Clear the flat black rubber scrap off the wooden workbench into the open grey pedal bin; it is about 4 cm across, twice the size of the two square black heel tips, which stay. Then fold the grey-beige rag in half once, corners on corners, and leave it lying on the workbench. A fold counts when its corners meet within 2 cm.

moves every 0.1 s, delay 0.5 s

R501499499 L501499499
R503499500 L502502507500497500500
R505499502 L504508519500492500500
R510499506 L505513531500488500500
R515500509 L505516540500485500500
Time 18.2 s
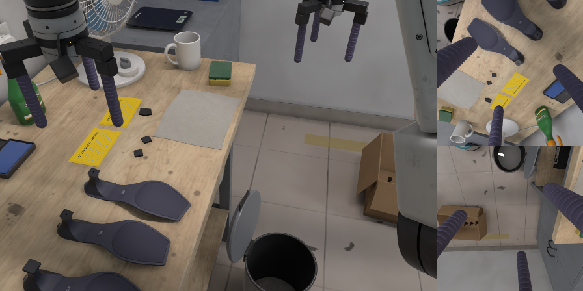C542 R556609448500600500414500448116e646508428 L445590369500600500414500448116e530488336

R520500511 L506518544500483501500
R524499513 L507518544500483501500
R528498516 L507518543501483500500
R531499517e521501502 L506518543501482500500e497527529
R532499518 L506518544501482501500e498528529
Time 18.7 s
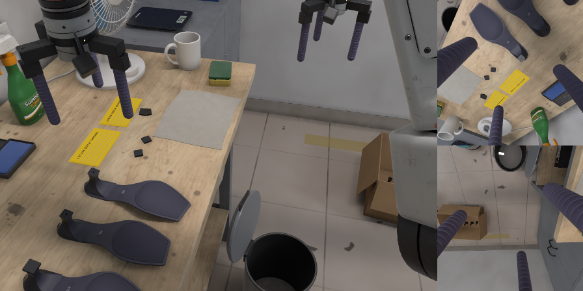C542 R560609450500600500414500448116e650508429 L446596382501600500424500434116e529493345

R533499520 L506518544501483501500e496529526
R533499520 L506518544501483500500e493531524
R532499519 L505519543501483500500
R530499518 L505519543501483500500
R528499516 L505518543501483500500
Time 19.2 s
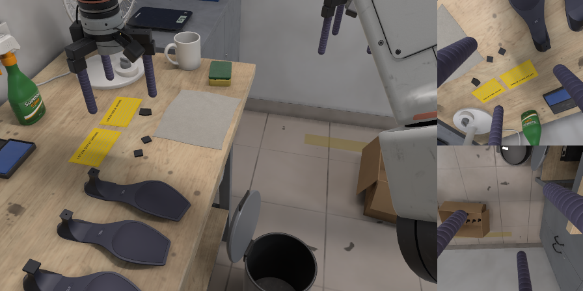C542 R575608459500600500414500448116e663509430 L450607407500600499451499413116e529506360

R524499513 L504517539501484501500
R519499511 L504515533501486501500
R514499507 L503511527501489500500
R509498504 L502508520501491500500
R504498501 L501505512501495500500
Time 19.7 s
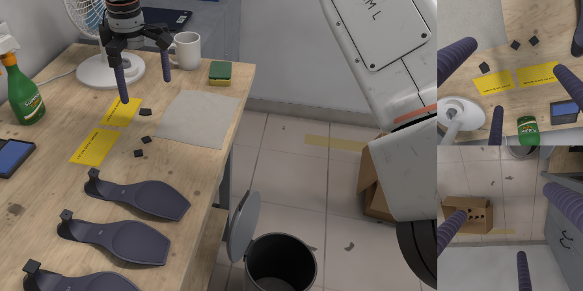C542 R593609470500600500414499448116e677511429 L453617432500600499482500402116e525523372

hold
hold
hold
hold
hold
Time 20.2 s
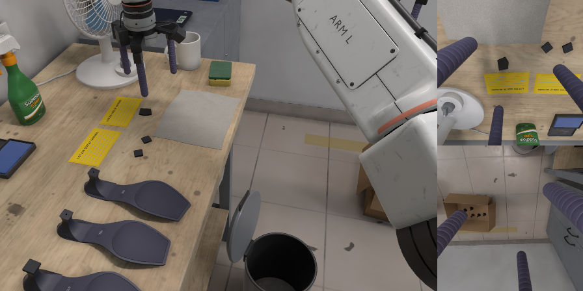C542 R600609474500600500414500448116e682512429 L455624446500600500502500400116e521535376

hold
R500498498 L500499497
R500498497
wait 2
L499501499500499501460
L495510504499494505460
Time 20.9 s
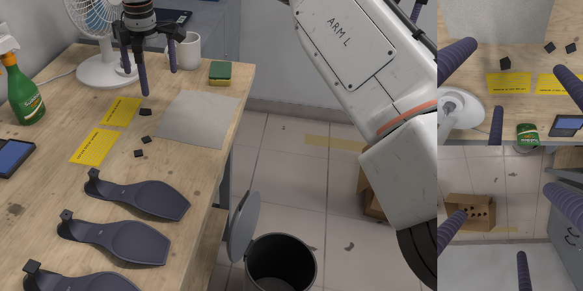C542 R600609474500600500414500448116e682512429 L455624446500600500501500400116e521535376

L490520509498490509460
L488526512498489511460
L487528511498488512460
L489528508498487512460
L491528506498487512473
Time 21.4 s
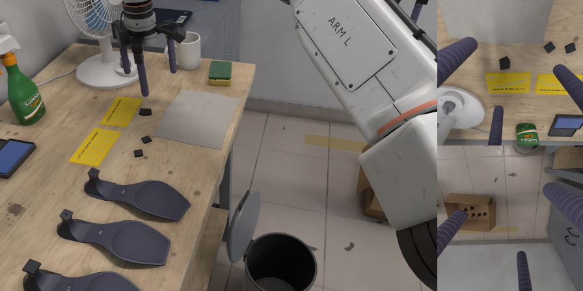C542 R600608474500600500414500448116e682512429 L454624446498600500503500400109e522537377

L493525504498490510500
L496521501499492508500
L498516498500495505500
L500512498
L500508498
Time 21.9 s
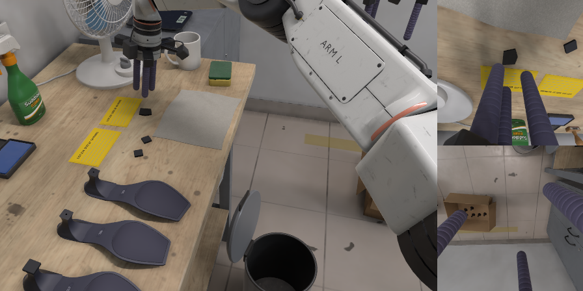C542 R599608474500600500414500448116e682512429 L448638452481598493524498403020e522552381

L500506497
hold
L501500497
hold
hold
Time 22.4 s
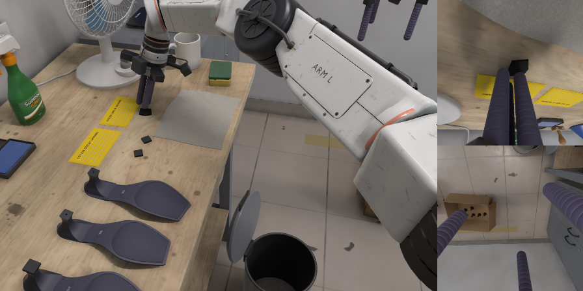C542 R600608474500600500414500448116e682512429 L446649454471595488536500407010e521565382

L501500494500501500500
L500501489500502500500
L499501484500503500500
L498501480500503500500e513490505
L497501477500503500500e511487503
L496501475500504500500
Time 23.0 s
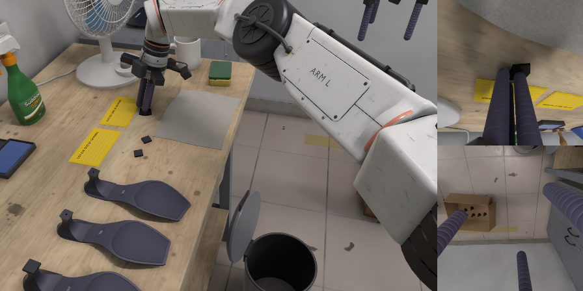C542 R600608474500600500414500448116e682512429 L446651454470595489536500407010e521565383

L496501474500504500497e503482499
L496501475499504500508e498484497
L496502477e493489496
L497501482e492490495
L497501485e492494496
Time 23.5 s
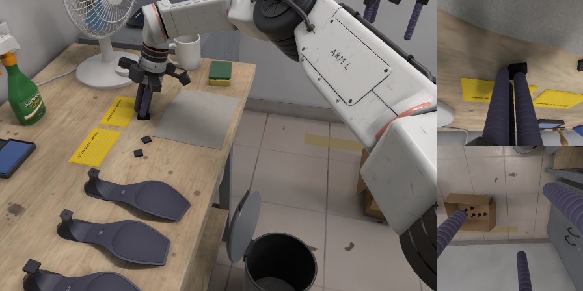C542 R600608474500600500414500448116e682512429 L445651446469595491530501405010e529554384

L498501488e493497497
L499501492e494501499
L499501496e496505500
Le497507501
hold
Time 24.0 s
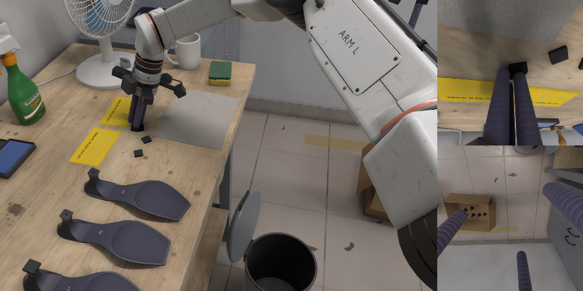C542 R600608474500600500414500448116e682512429 L443651435469595492526501403009e529544382

hold
L498501495
L496501491
L494501487
L493501483
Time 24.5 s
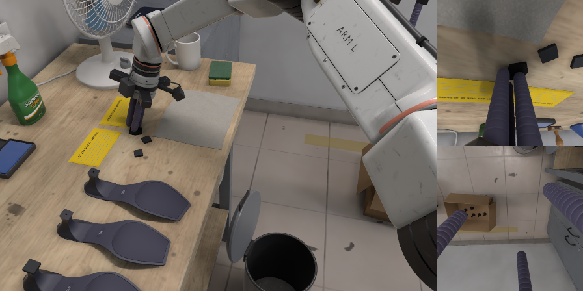C542 R600608474500600500414500448116e682512429 L443651433469595492526500403009e528543382

L493501479
L493501476
L493501474
L493501473
L493501473
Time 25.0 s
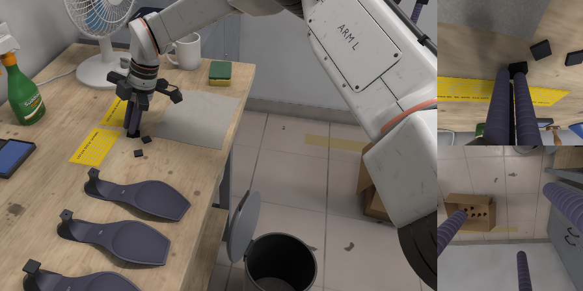C542 R600608474500600500414500448116e682512429 L441651429469595492526500403010e528541381

L494501473
L495501473
L495501474
L496501478
L496501482
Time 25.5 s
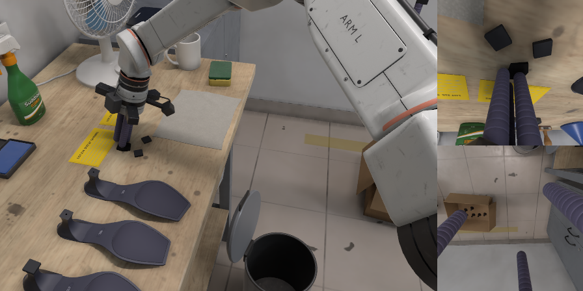C542 R600608474500600500414500448116e682512429 L437651417469595492526500403010e527536379

L497501486
L498502489
hold
L499501495
hold
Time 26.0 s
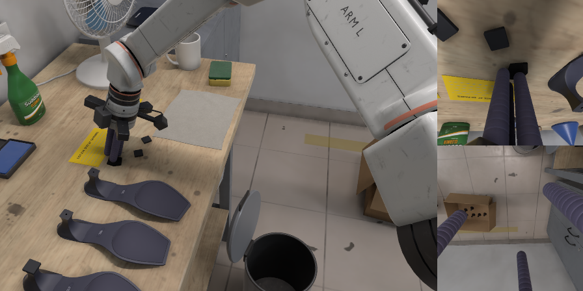C542 R600608474500600500414500448116e682512429 L435651405469595492526501403010e525530375

hold
hold
L499496499
L499491498500501499500
L499492498499504494500
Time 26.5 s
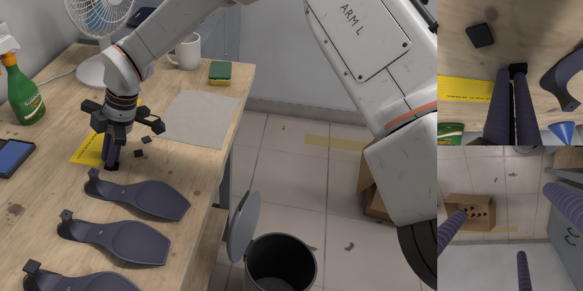C542 R600608474500600500414500448116e682512429 L434651402469595492526500403009e524529374

L499495497497508489500
L498498496495509486500
R499499499 L498499496495509486500
L498499495496509486500
L498498495496510486500
L499498494496510486500
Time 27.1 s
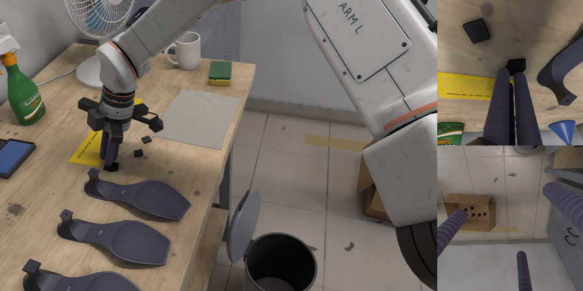C542 R600608474500600500414500448116e682512429 L434649401475596491522496402009e519527371

L499500494496509486500
R501499499 L499503495496508488500
L500506497497506491500
L501506498498503495500
L502506499
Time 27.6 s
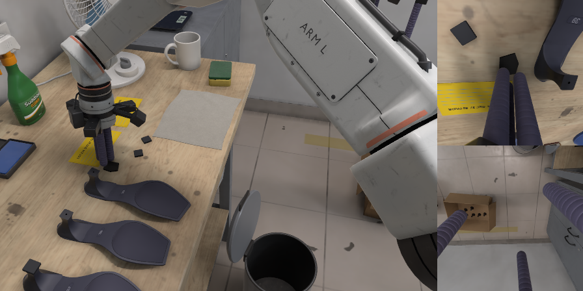C542 R599608474500600500414500448116e681512429 L433648399496599485503485401009e506531366

L505503499
L509501498
L514501498
L517501497
L522501497e513491507
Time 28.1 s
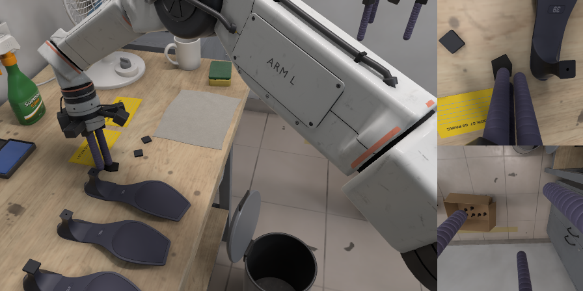C542 R599608474500600500414500448116e682512429 L432650398513597477487479403009e496541362

L526501497500501499500e515490508
L529501497500502499500
L530501496500504499500
L530501496500506500500
L530501497500507500500
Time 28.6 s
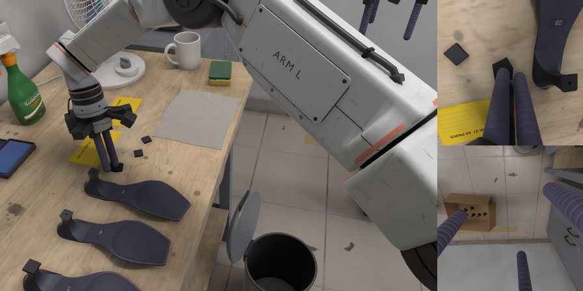C542 R599608474500600500414500448116e682512429 L438651397512597477487479403010e500536364

L530501497499507500500
L529501496499507499500
L529501495500507499500
L528501495500507498500
L528501495500507499500
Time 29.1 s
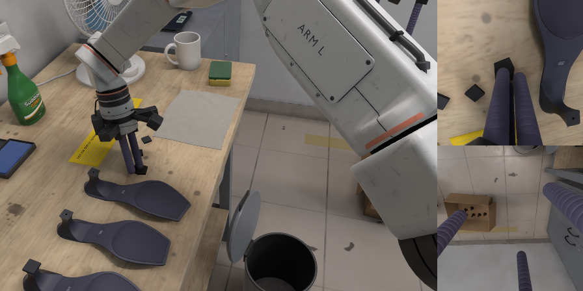C542 R599608474500600500414500448116e681512429 L453651396510597477480480404010e511526366

L528501495500507500500
L527501495500506500500
L525501495500505500500
L521501496500504500500
L517501497
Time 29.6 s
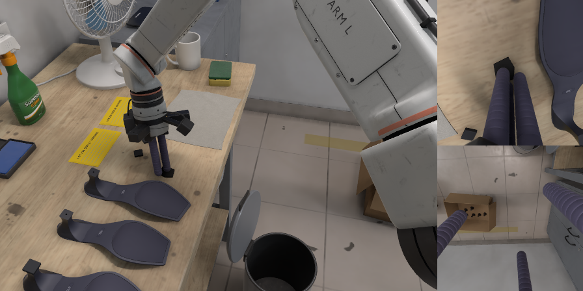C542 R600608474500600500414500448116e681512429 L466651394508597475468479408010e518520367

L512501497
L509501497500500499500
L505501498
hold
hold
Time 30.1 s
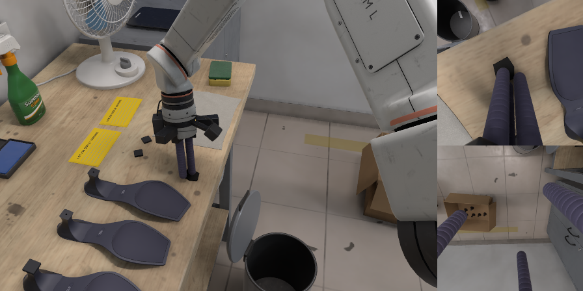C542 R600608474500600500414500448116e681512429 L481651392505597475458479412009e529514367

L503501498
L506501497
L510501495
L511501494
L511501494
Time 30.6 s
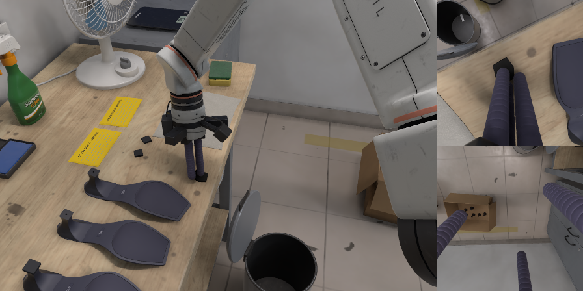C542 R600608474500600500414500448116e681512429 L484651391505597475458479412009e530513367

L511501493
L509501494
L506501495
L504501497
hold
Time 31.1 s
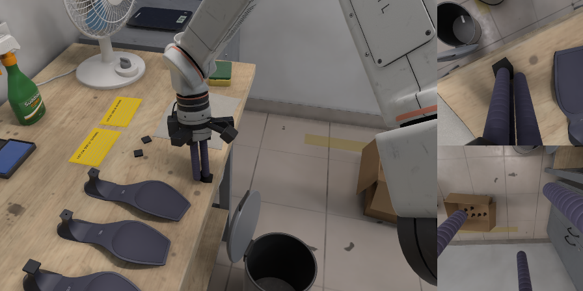C542 R600608474500600500414500448116e681512429 L488651390505597475458479412009e532512367

hold
hold
L500497499
L500494499500499500510
L500494499503495503500e501494495
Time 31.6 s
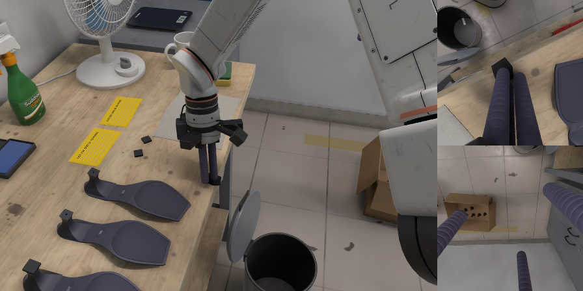C542 R600608474500600500414500448116e681512429 L491651388505597475458479412009e534510366

L500496500506490506521e502491492
L501498499507487508500e506492494
L502498499507487508513
L502499500507488507500e507493496
L502499500507488507511e503493494
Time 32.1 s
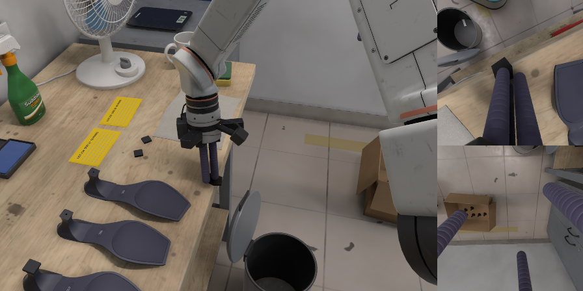C542 R600608474500600500414500448116e681512429 L492650388505597475459479411009e535509365

L502499500508487507500
L501499499507488507500
L501499499504493504500e501498498
Le488497495
Le484498494
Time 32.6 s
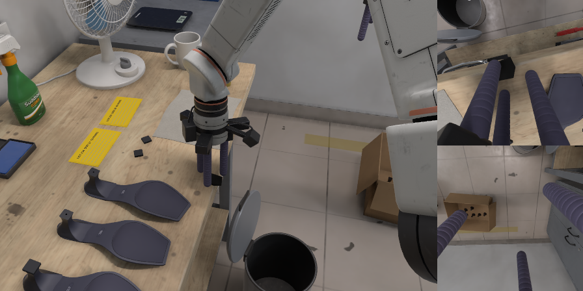C542 R600608474500600500414500448116e681512429 L493649388497599487481487403041e538504362

Le484499494
Le485499493
Le485499493
Le485500494
Le484500494
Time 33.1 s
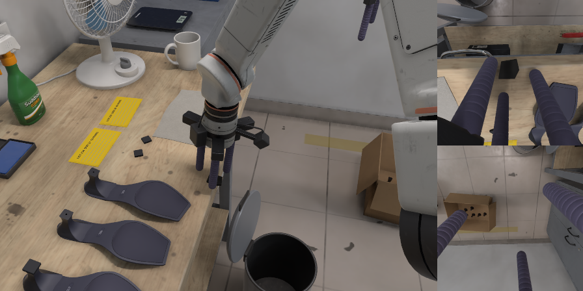C542 R600608474500600500414500448116e681512429 L494649389489599495498495400052e539501359

Le484500493
Le484501493
Le484501493
Le484502493
Le484502492
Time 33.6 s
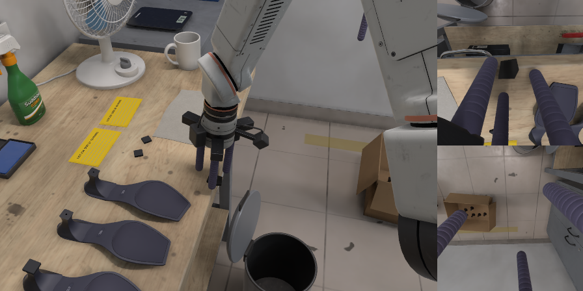C542 R600608474500600500414500448116e681512429 L494649389490599495498495400052e530499353

Le483503492
Le482503492
Le482504491
Le481505491
Le480505490
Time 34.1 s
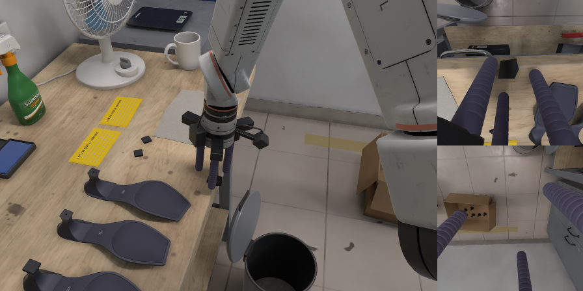C542 R599608474500600500414500448116e681512429 L493649389490599495498495400052e523499350

Le480506490
L500499499501499501503e485505492
L501499499504494504500e504498502
L502498499506489506500
L503498499507487507500
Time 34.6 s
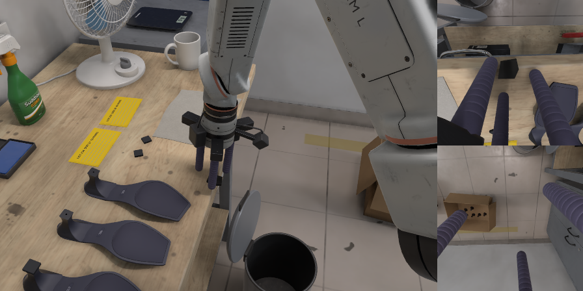C542 R599608474500600500414500448116e681512429 L493649389490599495498495400052e514500344

L503498500507488507500
L502498499507488507500
L501500499506489507500
L500506499504493504500
L500511499502498501491
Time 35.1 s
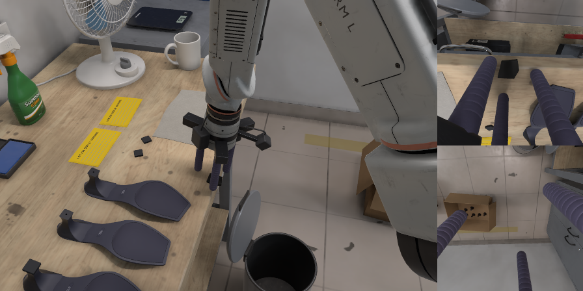C542 R599608474500600500414500448116e681512429 L494649389484599500510502400055e519498345

L499510498
L499506498500500500500
hold
hold
L500499499500500500492
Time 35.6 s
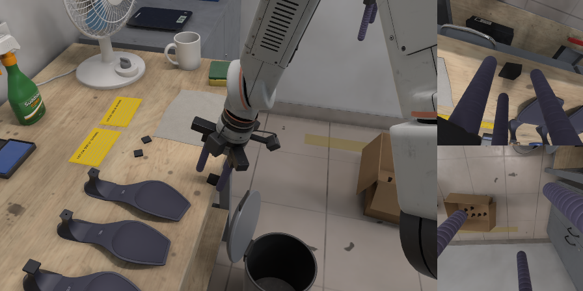C542 R600608474500600500414500448116e681512429 L495650389473596506527514405055e537499356

L500500499
hold
L500500499500500500493
hold
L499500498
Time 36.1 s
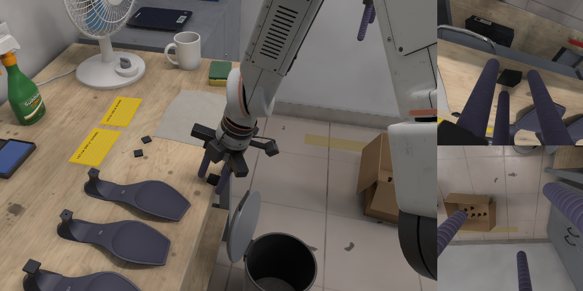C542 R600608474500600500414500448116e681512429 L494653389473596506527514405041e537500357

L499500498500500500493
hold
hold
hold
L499500498500500500493
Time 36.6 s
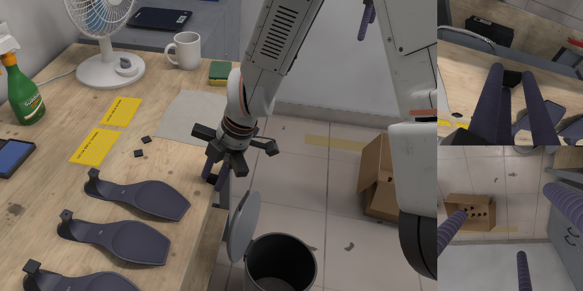C542 R600608474500600500414500448116e681512429 L494653389473596506527514405031e537501358

L499500498500500500504
L499499498
L499497498
L499494498
L498491499
L498489499
L497487500
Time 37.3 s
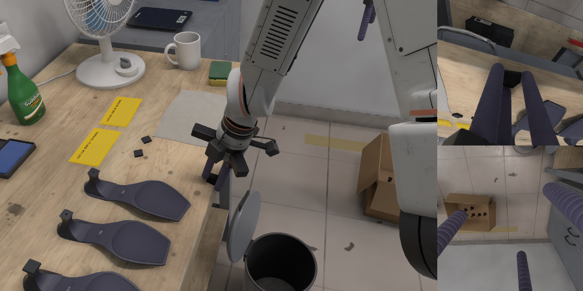C542 R600608474500600500414500448116e681512429 L495653389473596506526514404029e537500358

L496485500
L494485500
L494487500
L496492500
hold
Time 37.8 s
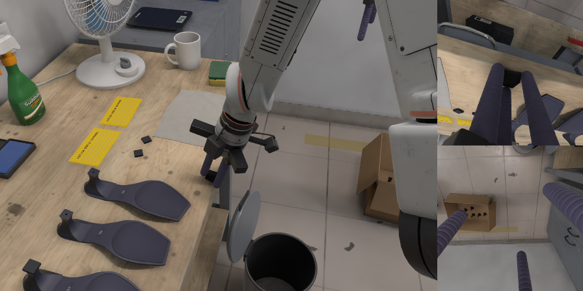C542 R600608474500600500414500448116e681512429 L494650389473596506526514405029e536498354

hold
L511500503500500499500e496501499
L524499508500500497500e495501498
L534499512499500495500e496501500
L541500516499500493500
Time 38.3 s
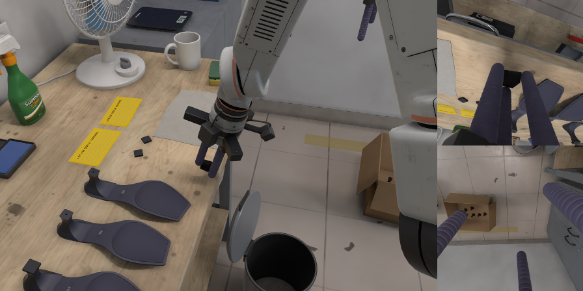C542 R599608474500600500414500448116e681512429 L491643389473596506526513404029e533494348

L546504518499500492500
L548509519498500492500
L546518518498500492500
L542527517499499492500e490524524
L535535514499499491500e485531528
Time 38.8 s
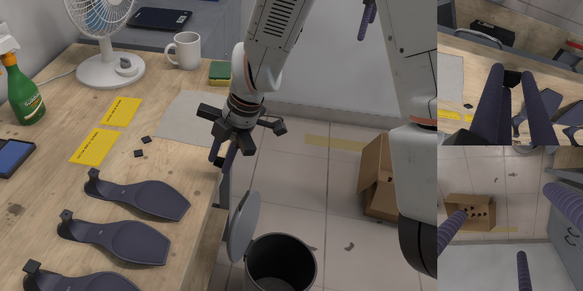C542 R599608474500600500414500448116e681512429 L501643393477597505527512404029e533494347

L528541511500500492500e486535530
L522545509500500494500e493538532
L518548507501500497500e503540533
L515549506503500498500e508540531
L514549506505500498500e512542529
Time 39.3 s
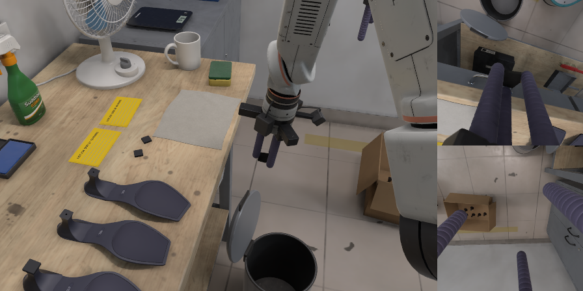C542 R600608474500600500414500448116e681512429 L526651403490600501529504404029e532501356

L514549507506500498500e513542526
L514549507506500498500
L513549507506500498500
L512549508507500498500
L511549507507500499500
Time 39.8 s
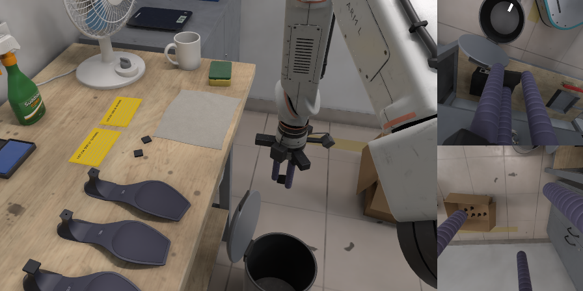C542 R600608474500600500414500448116e681512429 L539679409501600501530501404029e533525376

L510550506506500499500
L508550505506500498500
L506550505506500498500
L505550504506500499500
L505551504506500499500
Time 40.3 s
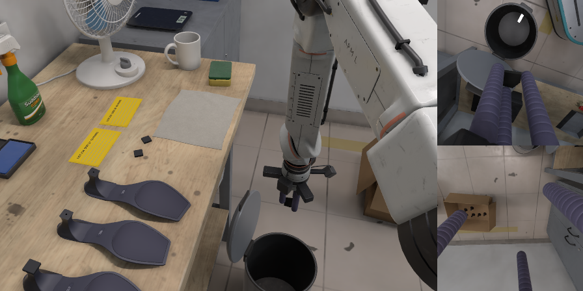C542 R600608474500600500414500448116e681512429 L547707413505599511530509405029e541550386

L504551504506500498500
L502550503506500498500
L501549502506500499500
L501548502506500499500
L501545502505500499500
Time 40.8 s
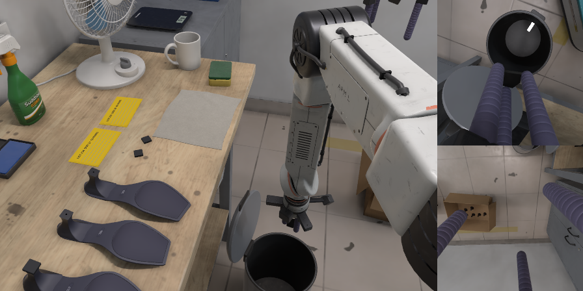C542 R599608474500600500414500448116e681512429 L552736416509598520531516406029e543579388

L500541502504501499500
L500536501
L499531501
L500527501
L499522500
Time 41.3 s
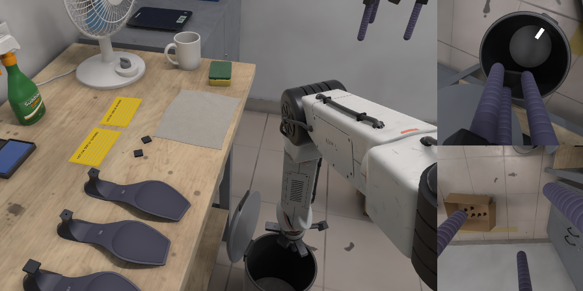C542 R600608474500600500414500448116e681512429 L554761418512595528531523408029e540604380

L499516500
L498513500
L496508498
hold
L500498499
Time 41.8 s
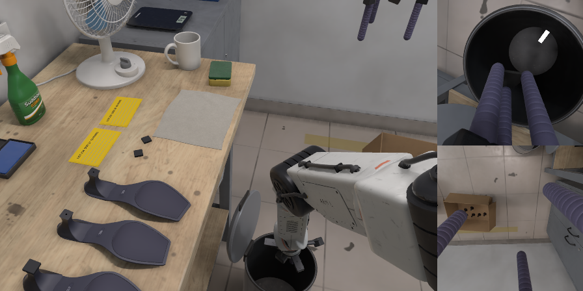C542 R600608474500600500414500448116e681512429 L556781420514594531531525408029e538630363

hold
L501498499500500500531
L500498499
hold
hold
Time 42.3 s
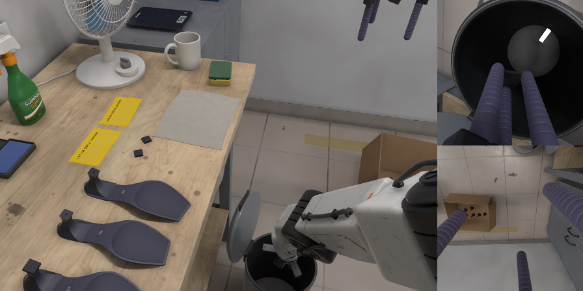C542 R600608474500600500414500448116e681512429 L555788420514594531531526408029e543642351

hold
hold
L501497499
L502492501501500500500
L502486500
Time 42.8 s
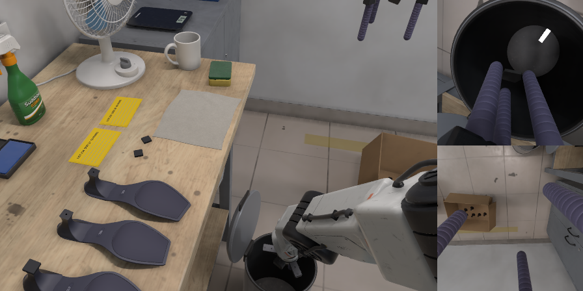C542 R600608474500600500414500448116e681512429 L555788419514594531531526408058e543643350

L499483498
L499479496
L499474496
L498470497
L499465497498500500500
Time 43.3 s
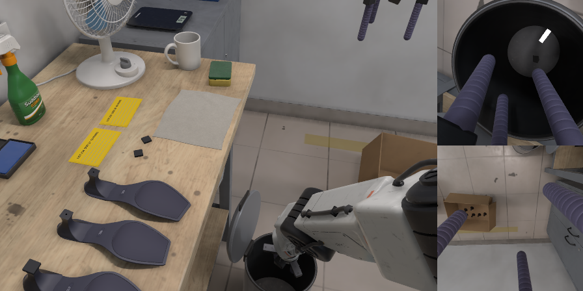C542 R600608474500600500414500448116e681512429 L555786420514594532531527409060e539637356

L499461497
L499457497497501501500
L500453496496502502500e497450521
L500450497495502502500
L500448497495502501500
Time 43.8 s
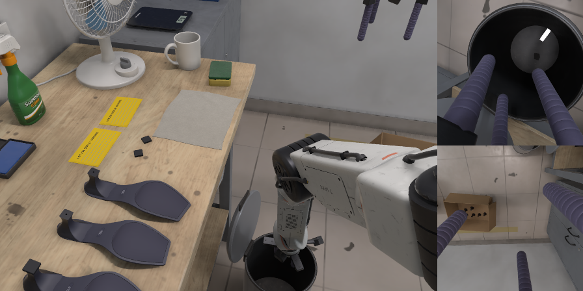C542 R600608474500600500414500448116e681512429 L554775419513594532531527409060e538621371

L500447497495502501500
L499447497495502501500
L498447498495502501500
L498447499495503502500
L497447499495503502500
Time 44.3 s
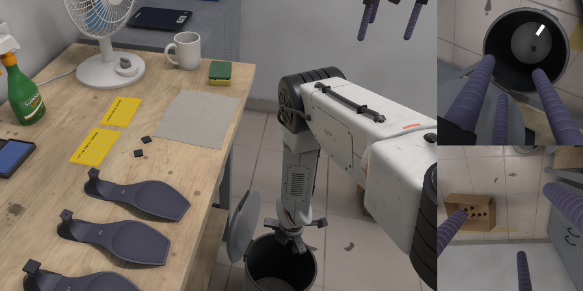C542 R600608474500600500414500448116e681512429 L552750417510596527529523407060e539592384

L496447500494502501500
L495447501494502501500
L494447501495502501500
L493447502495502501500e489457484
L493447502495503501500e488461482
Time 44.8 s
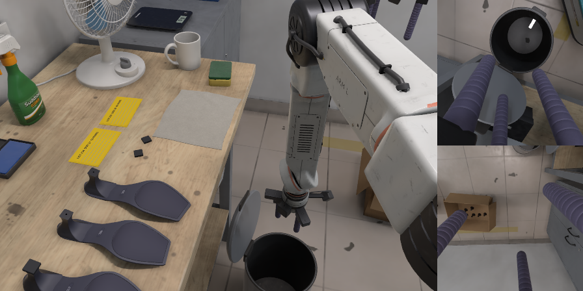C542 R600608474500600500414500448116e681512429 L549721416507598518526516405060e541562388

L492447502495503502504e489462480
L492447503495502502500e490465479
L492446503495502501513e490467478
L492447503496502500500e490469476
L491447504497501500510e489471475
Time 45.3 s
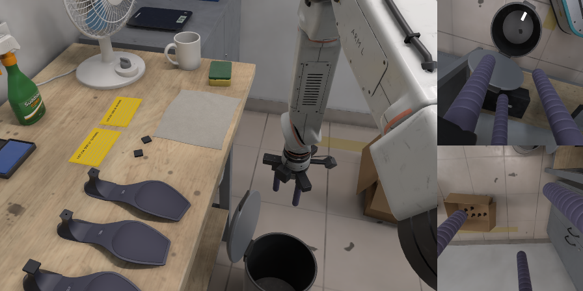C542 R600608474500600500414500448116e681512429 L545693416503600509523508403060e539535382

L488448505e487474474
L485449506499501500510e485478474
L480451508
L474454510500501499509
L469459512
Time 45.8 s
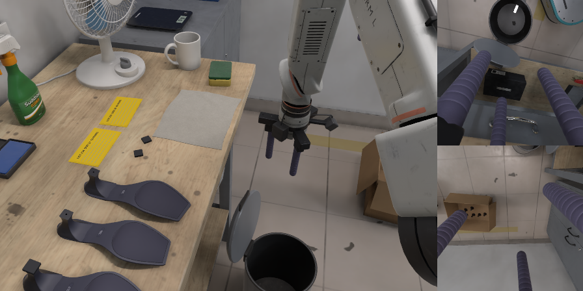C542 R600608474500600500414500448116e681512429 L538661418499600501520501402079e535510366

L464465514500500500510
L459470515
L459476514499500500503e477509497
L463483513
L468488511
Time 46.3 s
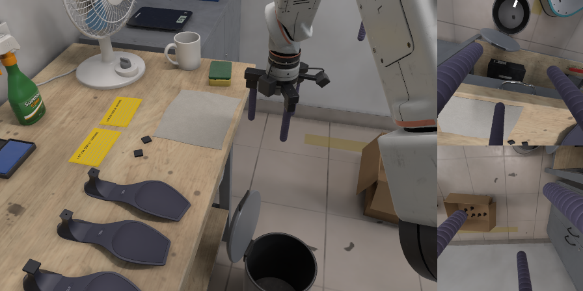C542 R600608474500600500414500448116e681512429 L529637422499600501519501402103e528501354

L475491508
L483493505
L493497501
hold
hold
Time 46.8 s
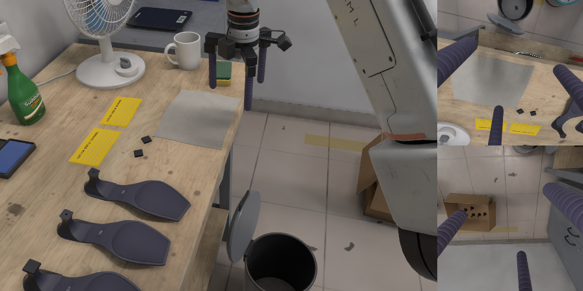C542 R599608474500600500414500448116e681512429 L506622431500600500519500402116e516503350

L490509495501494500483
L480519491501487500463
L475524488500484500500
L474525488500483500460
L474526487501482500470e488515506
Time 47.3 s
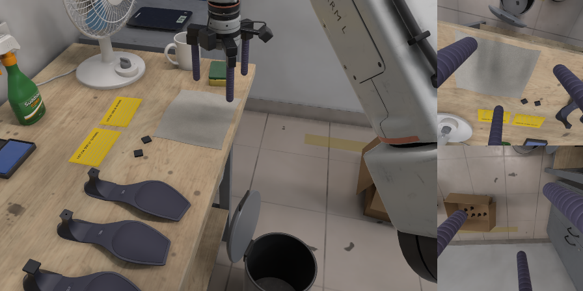C542 R600608474500600500414500448116e682512429 L500620434500600500519500402116e515504350

L475526487501482500478e487516506
L477527488500483501500e490517509
L481528491500484501500e493518512
L488526494501487500500
L493521496501492500500
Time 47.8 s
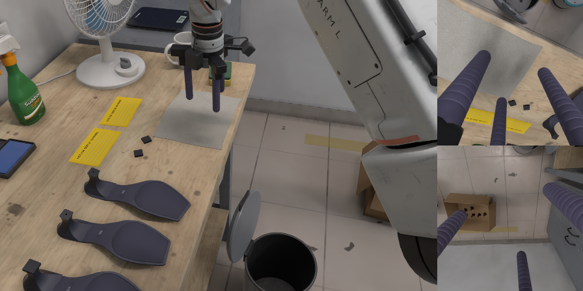C542 R599608474500600500414500448116e681512429 L489631429500600500544500410067e510509352

L497516498500496501500
L499512498
L501509498
L501506499
hold
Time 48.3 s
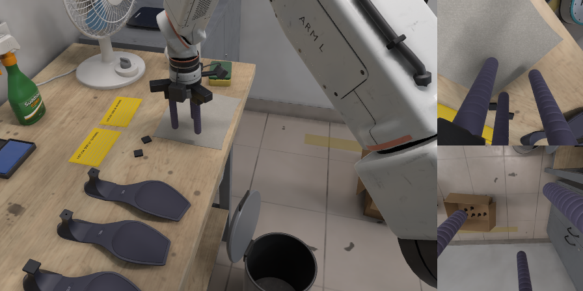C542 R599608474500600500414500448116e682512429 L479645425500600500567500426050e507516356

L500502499
hold
hold
L500502500501500500490
L501502502501500500490
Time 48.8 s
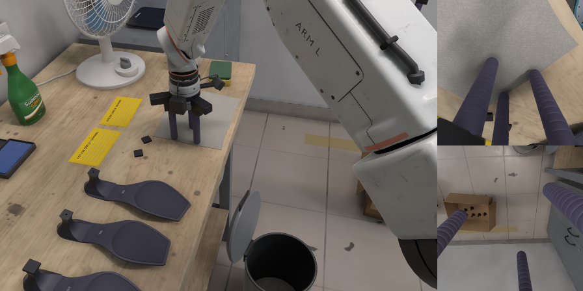C542 R600608474500600500414500448116e682512429 L478652425499600500570501428050e507519359

L501502503500500500490
L501502503500500500490
L502502504501500500490
L502502504501500500490
L502502503500500500490
L501502503500500500490
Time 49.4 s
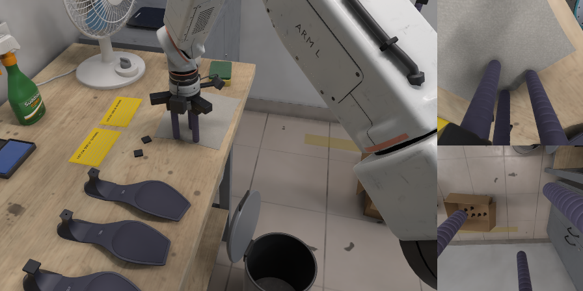C542 R600608474500600500414500448116e681512429 L478652426500600500570500428041e507520360

L501502504501500500490
L502502504501500500490
L502502502500500500494
L501502501500500500495
L501502501500501500495
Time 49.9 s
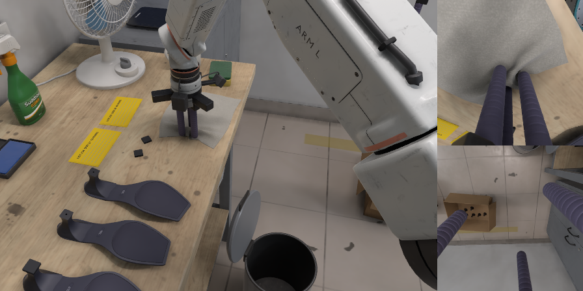C542 R600608474500600500414500448116e681512429 L479652428500600500570500428019e507521360

L501502500500501500495
hold
L500501499
L501496500
L501491501
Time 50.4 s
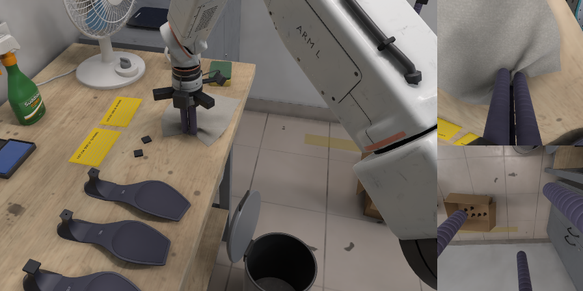C542 R600608474500600500414500448116e681512429 L479652430499600500570500428009e508522362

L501484502
L502479504
L503478509
L504479515e502502503
L506483520
L506488523
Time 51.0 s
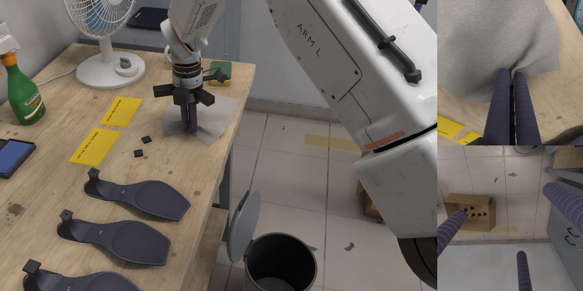C542 R599608474500600500414500448116e682512429 L480648431499600500569501428009e509520361

L507494525
L507499525
L507506524
L506511522
L505515518
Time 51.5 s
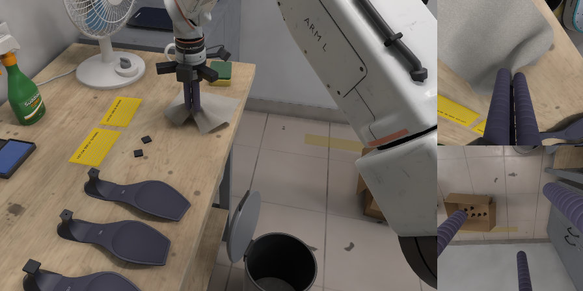C542 R599608474500600500414500448116e682512429 L482639439500600500569500428009e511519362

L503516513
L503515508
L502511504
L500505501
L500501499
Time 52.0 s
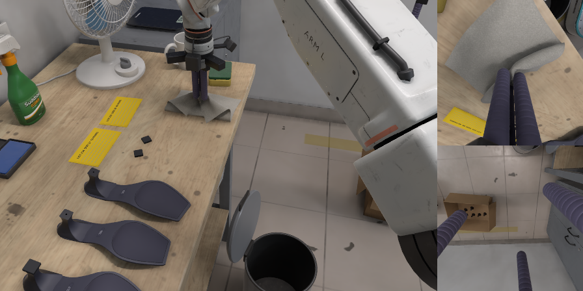C542 R600608474500600500414500448116e682512429 L486642453500600499569500428009e514529370

hold
L500499498
hold
hold
L500498498501500500521
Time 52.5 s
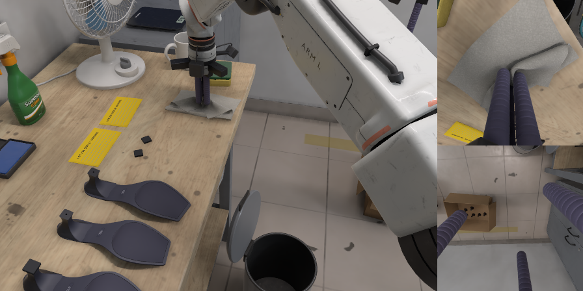C542 R600608474500600500414500448116e682512429 L487648457499600500569500428009e515536374

L500498498501500500536
L500497498
L500496498500500500540
L500492499500500500522
L500488499
L500486498500504500500
L499486496500510500500
L499488496500514500500
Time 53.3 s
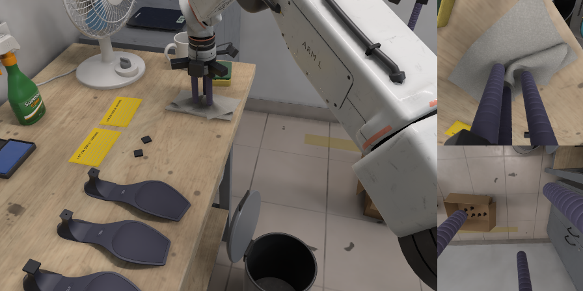C542 R600608474500600500414500448116e682512429 L487647456499600501569501428049e515535374

L499491496500516500503
L499493496500518500500e491503496
L499493496500518500507e490503495
L499493494500518500500
L499493494500518500508
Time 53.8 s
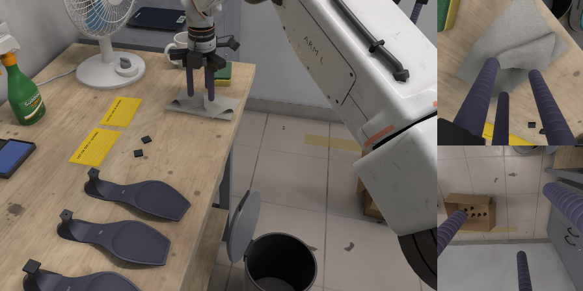C542 R600608474500600500414500448116e682512429 L487641456499600501559501419050e515531371

L499494494500517500500
L499495493500517500507
L498496493500518500500
L498496493500518499508
L499496492500517499500
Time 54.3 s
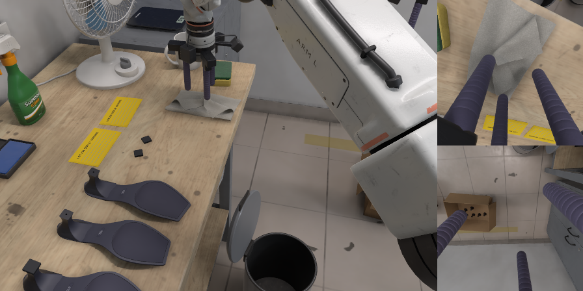C542 R599608474500600500414500448116e682512429 L486638454499600501532501405065e511529369

L498496492500517500507
L499497492500517500500
L499498492500516500500
L499498495500510500500
hold
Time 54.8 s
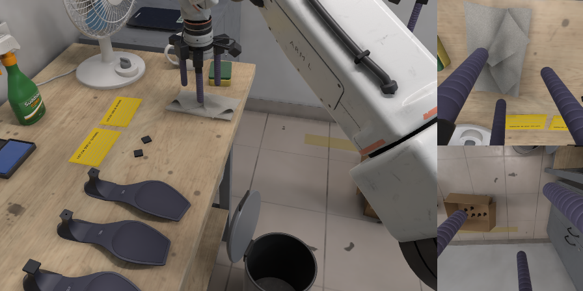C542 R600608474500600500414500448116e682512429 L485635451500600501495501400083e507527364

hold
L490505494497500501490e495514505
L479511489493500502488
L476518487493500502500
L481522490494500502500
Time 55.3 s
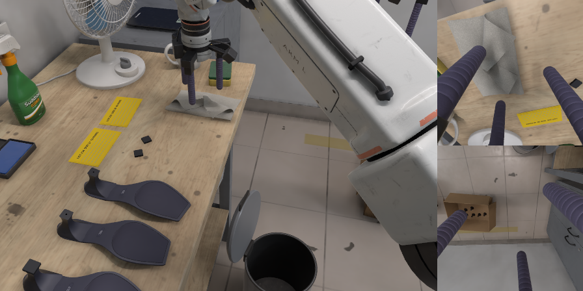C542 R599608474500600500414500448116e682512429 L485635449500600501472501404090e504526362

L489521493
L496518496
L499514498
L500510498
L500508499500500500500
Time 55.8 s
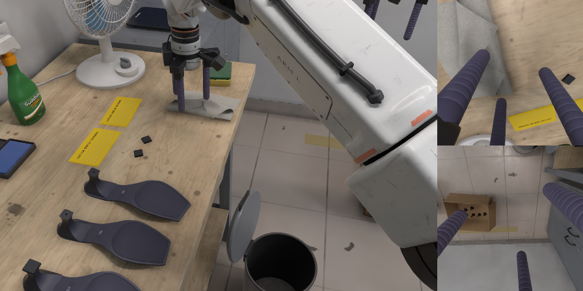C542 R599608474500600500414500448116e682512429 L476642445498600491472491404078e502535365

L501507499500502500500
L504504497500508500500
L508501495500514500500
L510501495500518500500
L510501495500519500500e497500498
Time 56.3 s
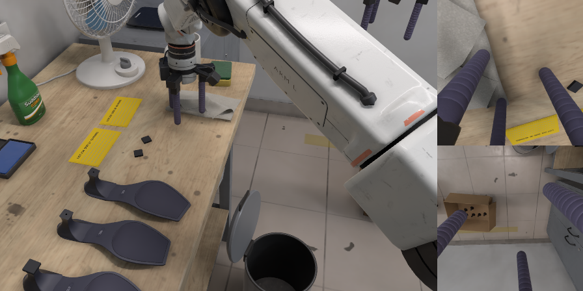C542 R600608474500600500414500448116e682512429 L474650444497599490473489404078e502540367

Re495498500 L509501495500518500500e496501497
L509501496500518500500e497500498
L509501496499519500500e498501499
L510501496499519500500
L511501496500518500500
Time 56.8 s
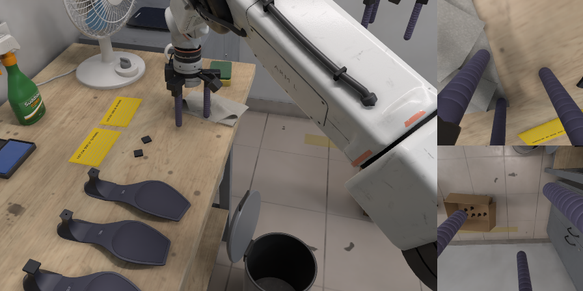C542 R600608474500600500414500448116e682512429 L478651443495599491452490413078e502538366

L511501496500518500500
L511501497500518500500
L510501497500518500500
L511501497500519500500
L512501497500519500500
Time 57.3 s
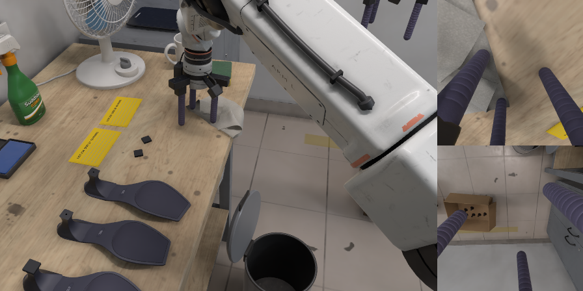C542 R600608474500600500414500448116e681511428 L483651442492599493425490434078e500535364

L511501496500518500500e496503498
L511501497500518501500e495504498
L512501497500519500500
L512501497500518500500
L512501498500518500500
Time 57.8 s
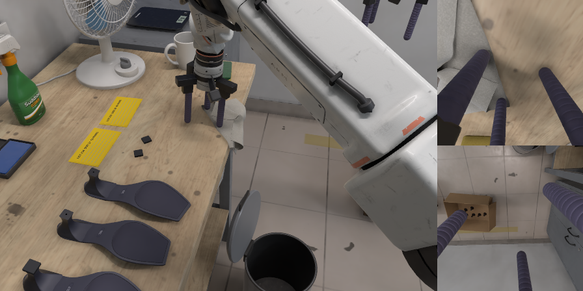C542 R600608474500600500414500448116e681511428 L489651441490599497406490467078e499532361

L513501498500518500500
L513501497500518500500
L512501497500517500500
L508501498500511500500
hold
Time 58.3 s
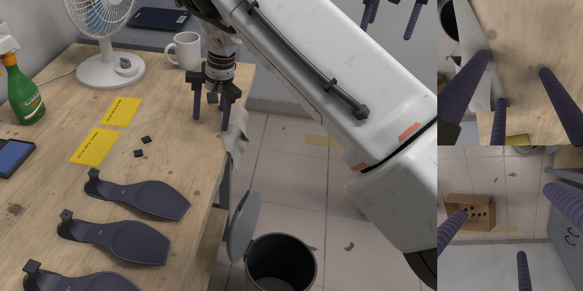C542 R600608474500600500414500448116e681511428 L495651441490599500401490501078e497531359

hold
hold
hold
hold
hold
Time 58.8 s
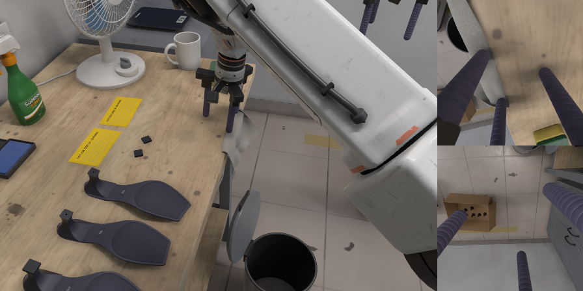C542 R600608474500600500414500448116e681511428 L500651440490599502403490524078e496531358

hold
hold
hold
hold
hold
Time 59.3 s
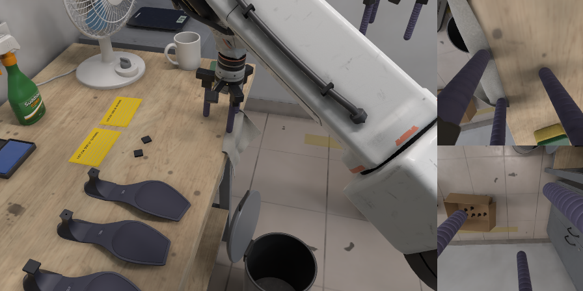C542 R600608474500600500414500448116e681511428 L500651440490599502403490524078e496531358

hold
hold
hold
L494501499
L487501501e494511500
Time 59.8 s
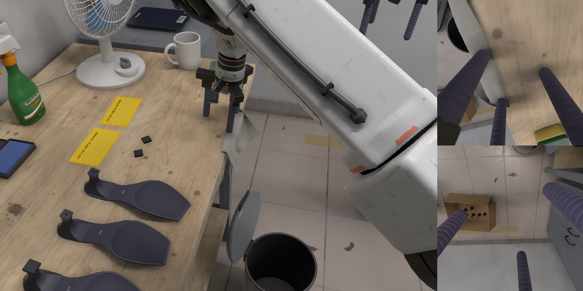C542 R600608474500600500414500448116e681511428 L500651440490599502403490524078e496531358

L481501502e492513499
L478501503
L476501503
L476501503
L477501503
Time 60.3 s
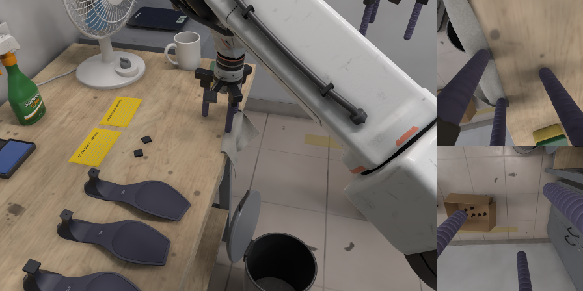C542 R600608474500600500414500448116e681511428 L499651441490599502403490524078e496531358

L477501503
L477501504
L477501503
L476501503
L477501503
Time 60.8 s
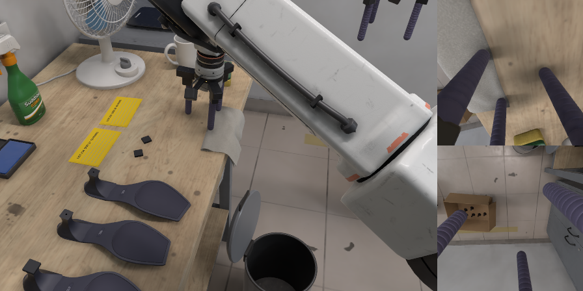C542 R600608474500600500414500448116e681512428 L487651444490600502403490524078e492536357

L481501502
L485501502
L491501500
hold
hold
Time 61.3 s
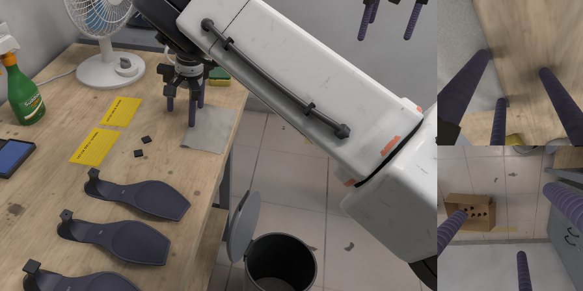C542 R600608474500600500414500448116e681512428 L474651447491600502403490524078e490543358

hold
L499494498e499503500
L499486498
L500478498
L504473495
L510468487500500499500
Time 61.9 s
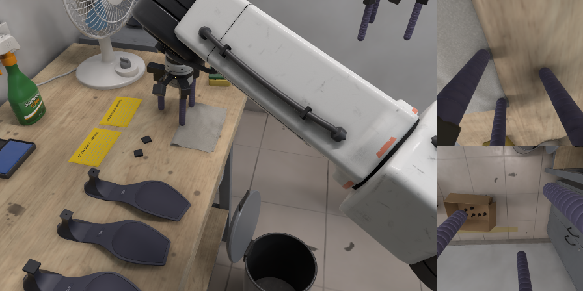C542 R600608474500600500414500448116e681512428 L470651448490600502403490524078e490544358

L517466479500500498509
L523470471499500498500e494475476
L528476464499500497518
L531480462499500497500
L532480462498500497510
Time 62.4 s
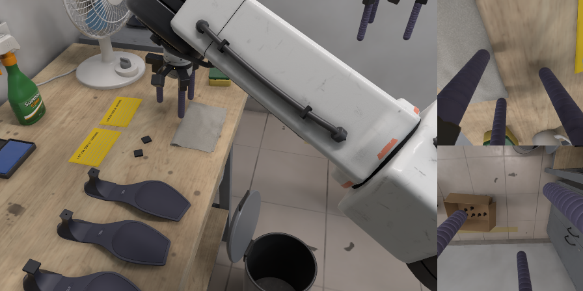C542 R599608474500600500414500448116e681512428 L470643447490599503403490524078e489539355

L532480462498500496500e498481473
L531481463498500496506e497485472
L527484467e499487477
L522487472499500498504
L518490478499500497500
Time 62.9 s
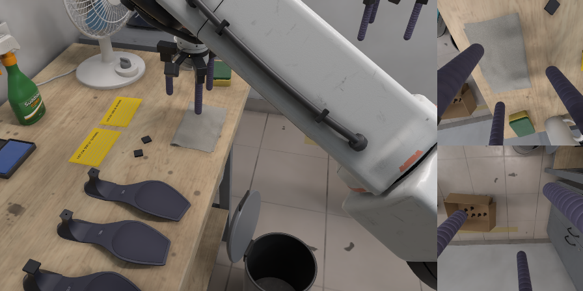C542 R599608474500600500414500448116e681511428 L485627429494600503403493524101e487520336

L513492483
L507496490
hold
L501499499
hold
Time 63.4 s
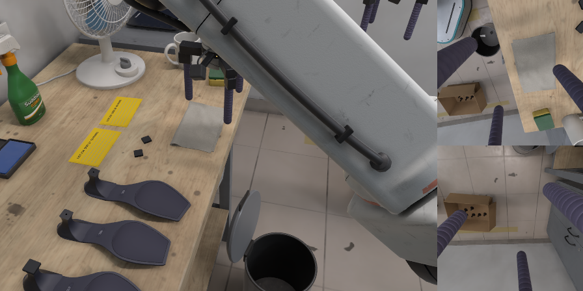C542 R599608474500600500414500448116e681511428 L499618412498600502403498524116e486512322

hold
hold
hold
L501499499
hold
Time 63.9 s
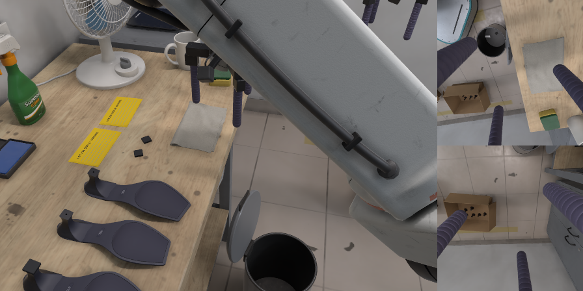C542 R599608474500600500414500448116e681511429 L501617409500600501403500524116e486511320

hold
hold
hold
hold
hold
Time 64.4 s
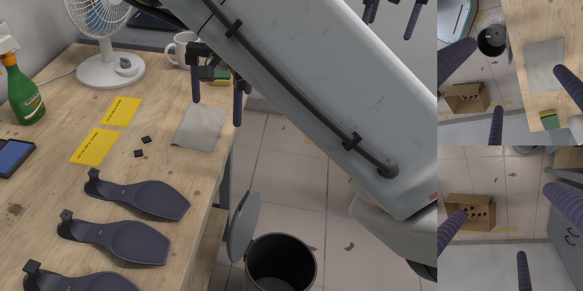C542 R599608474500600500414500448116e681511428 L502617409500600500403500524116e486510320

hold
hold
hold
hold
hold
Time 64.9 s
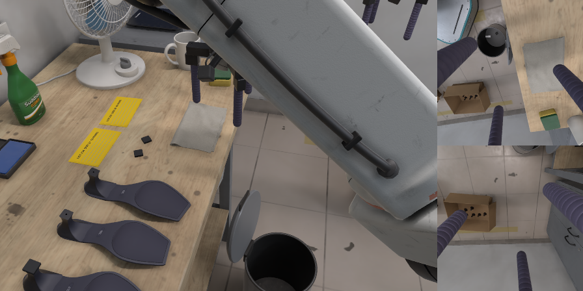C542 R599608474500600500414500448116e681511428 L502617409500600500403500524116e486510320

done
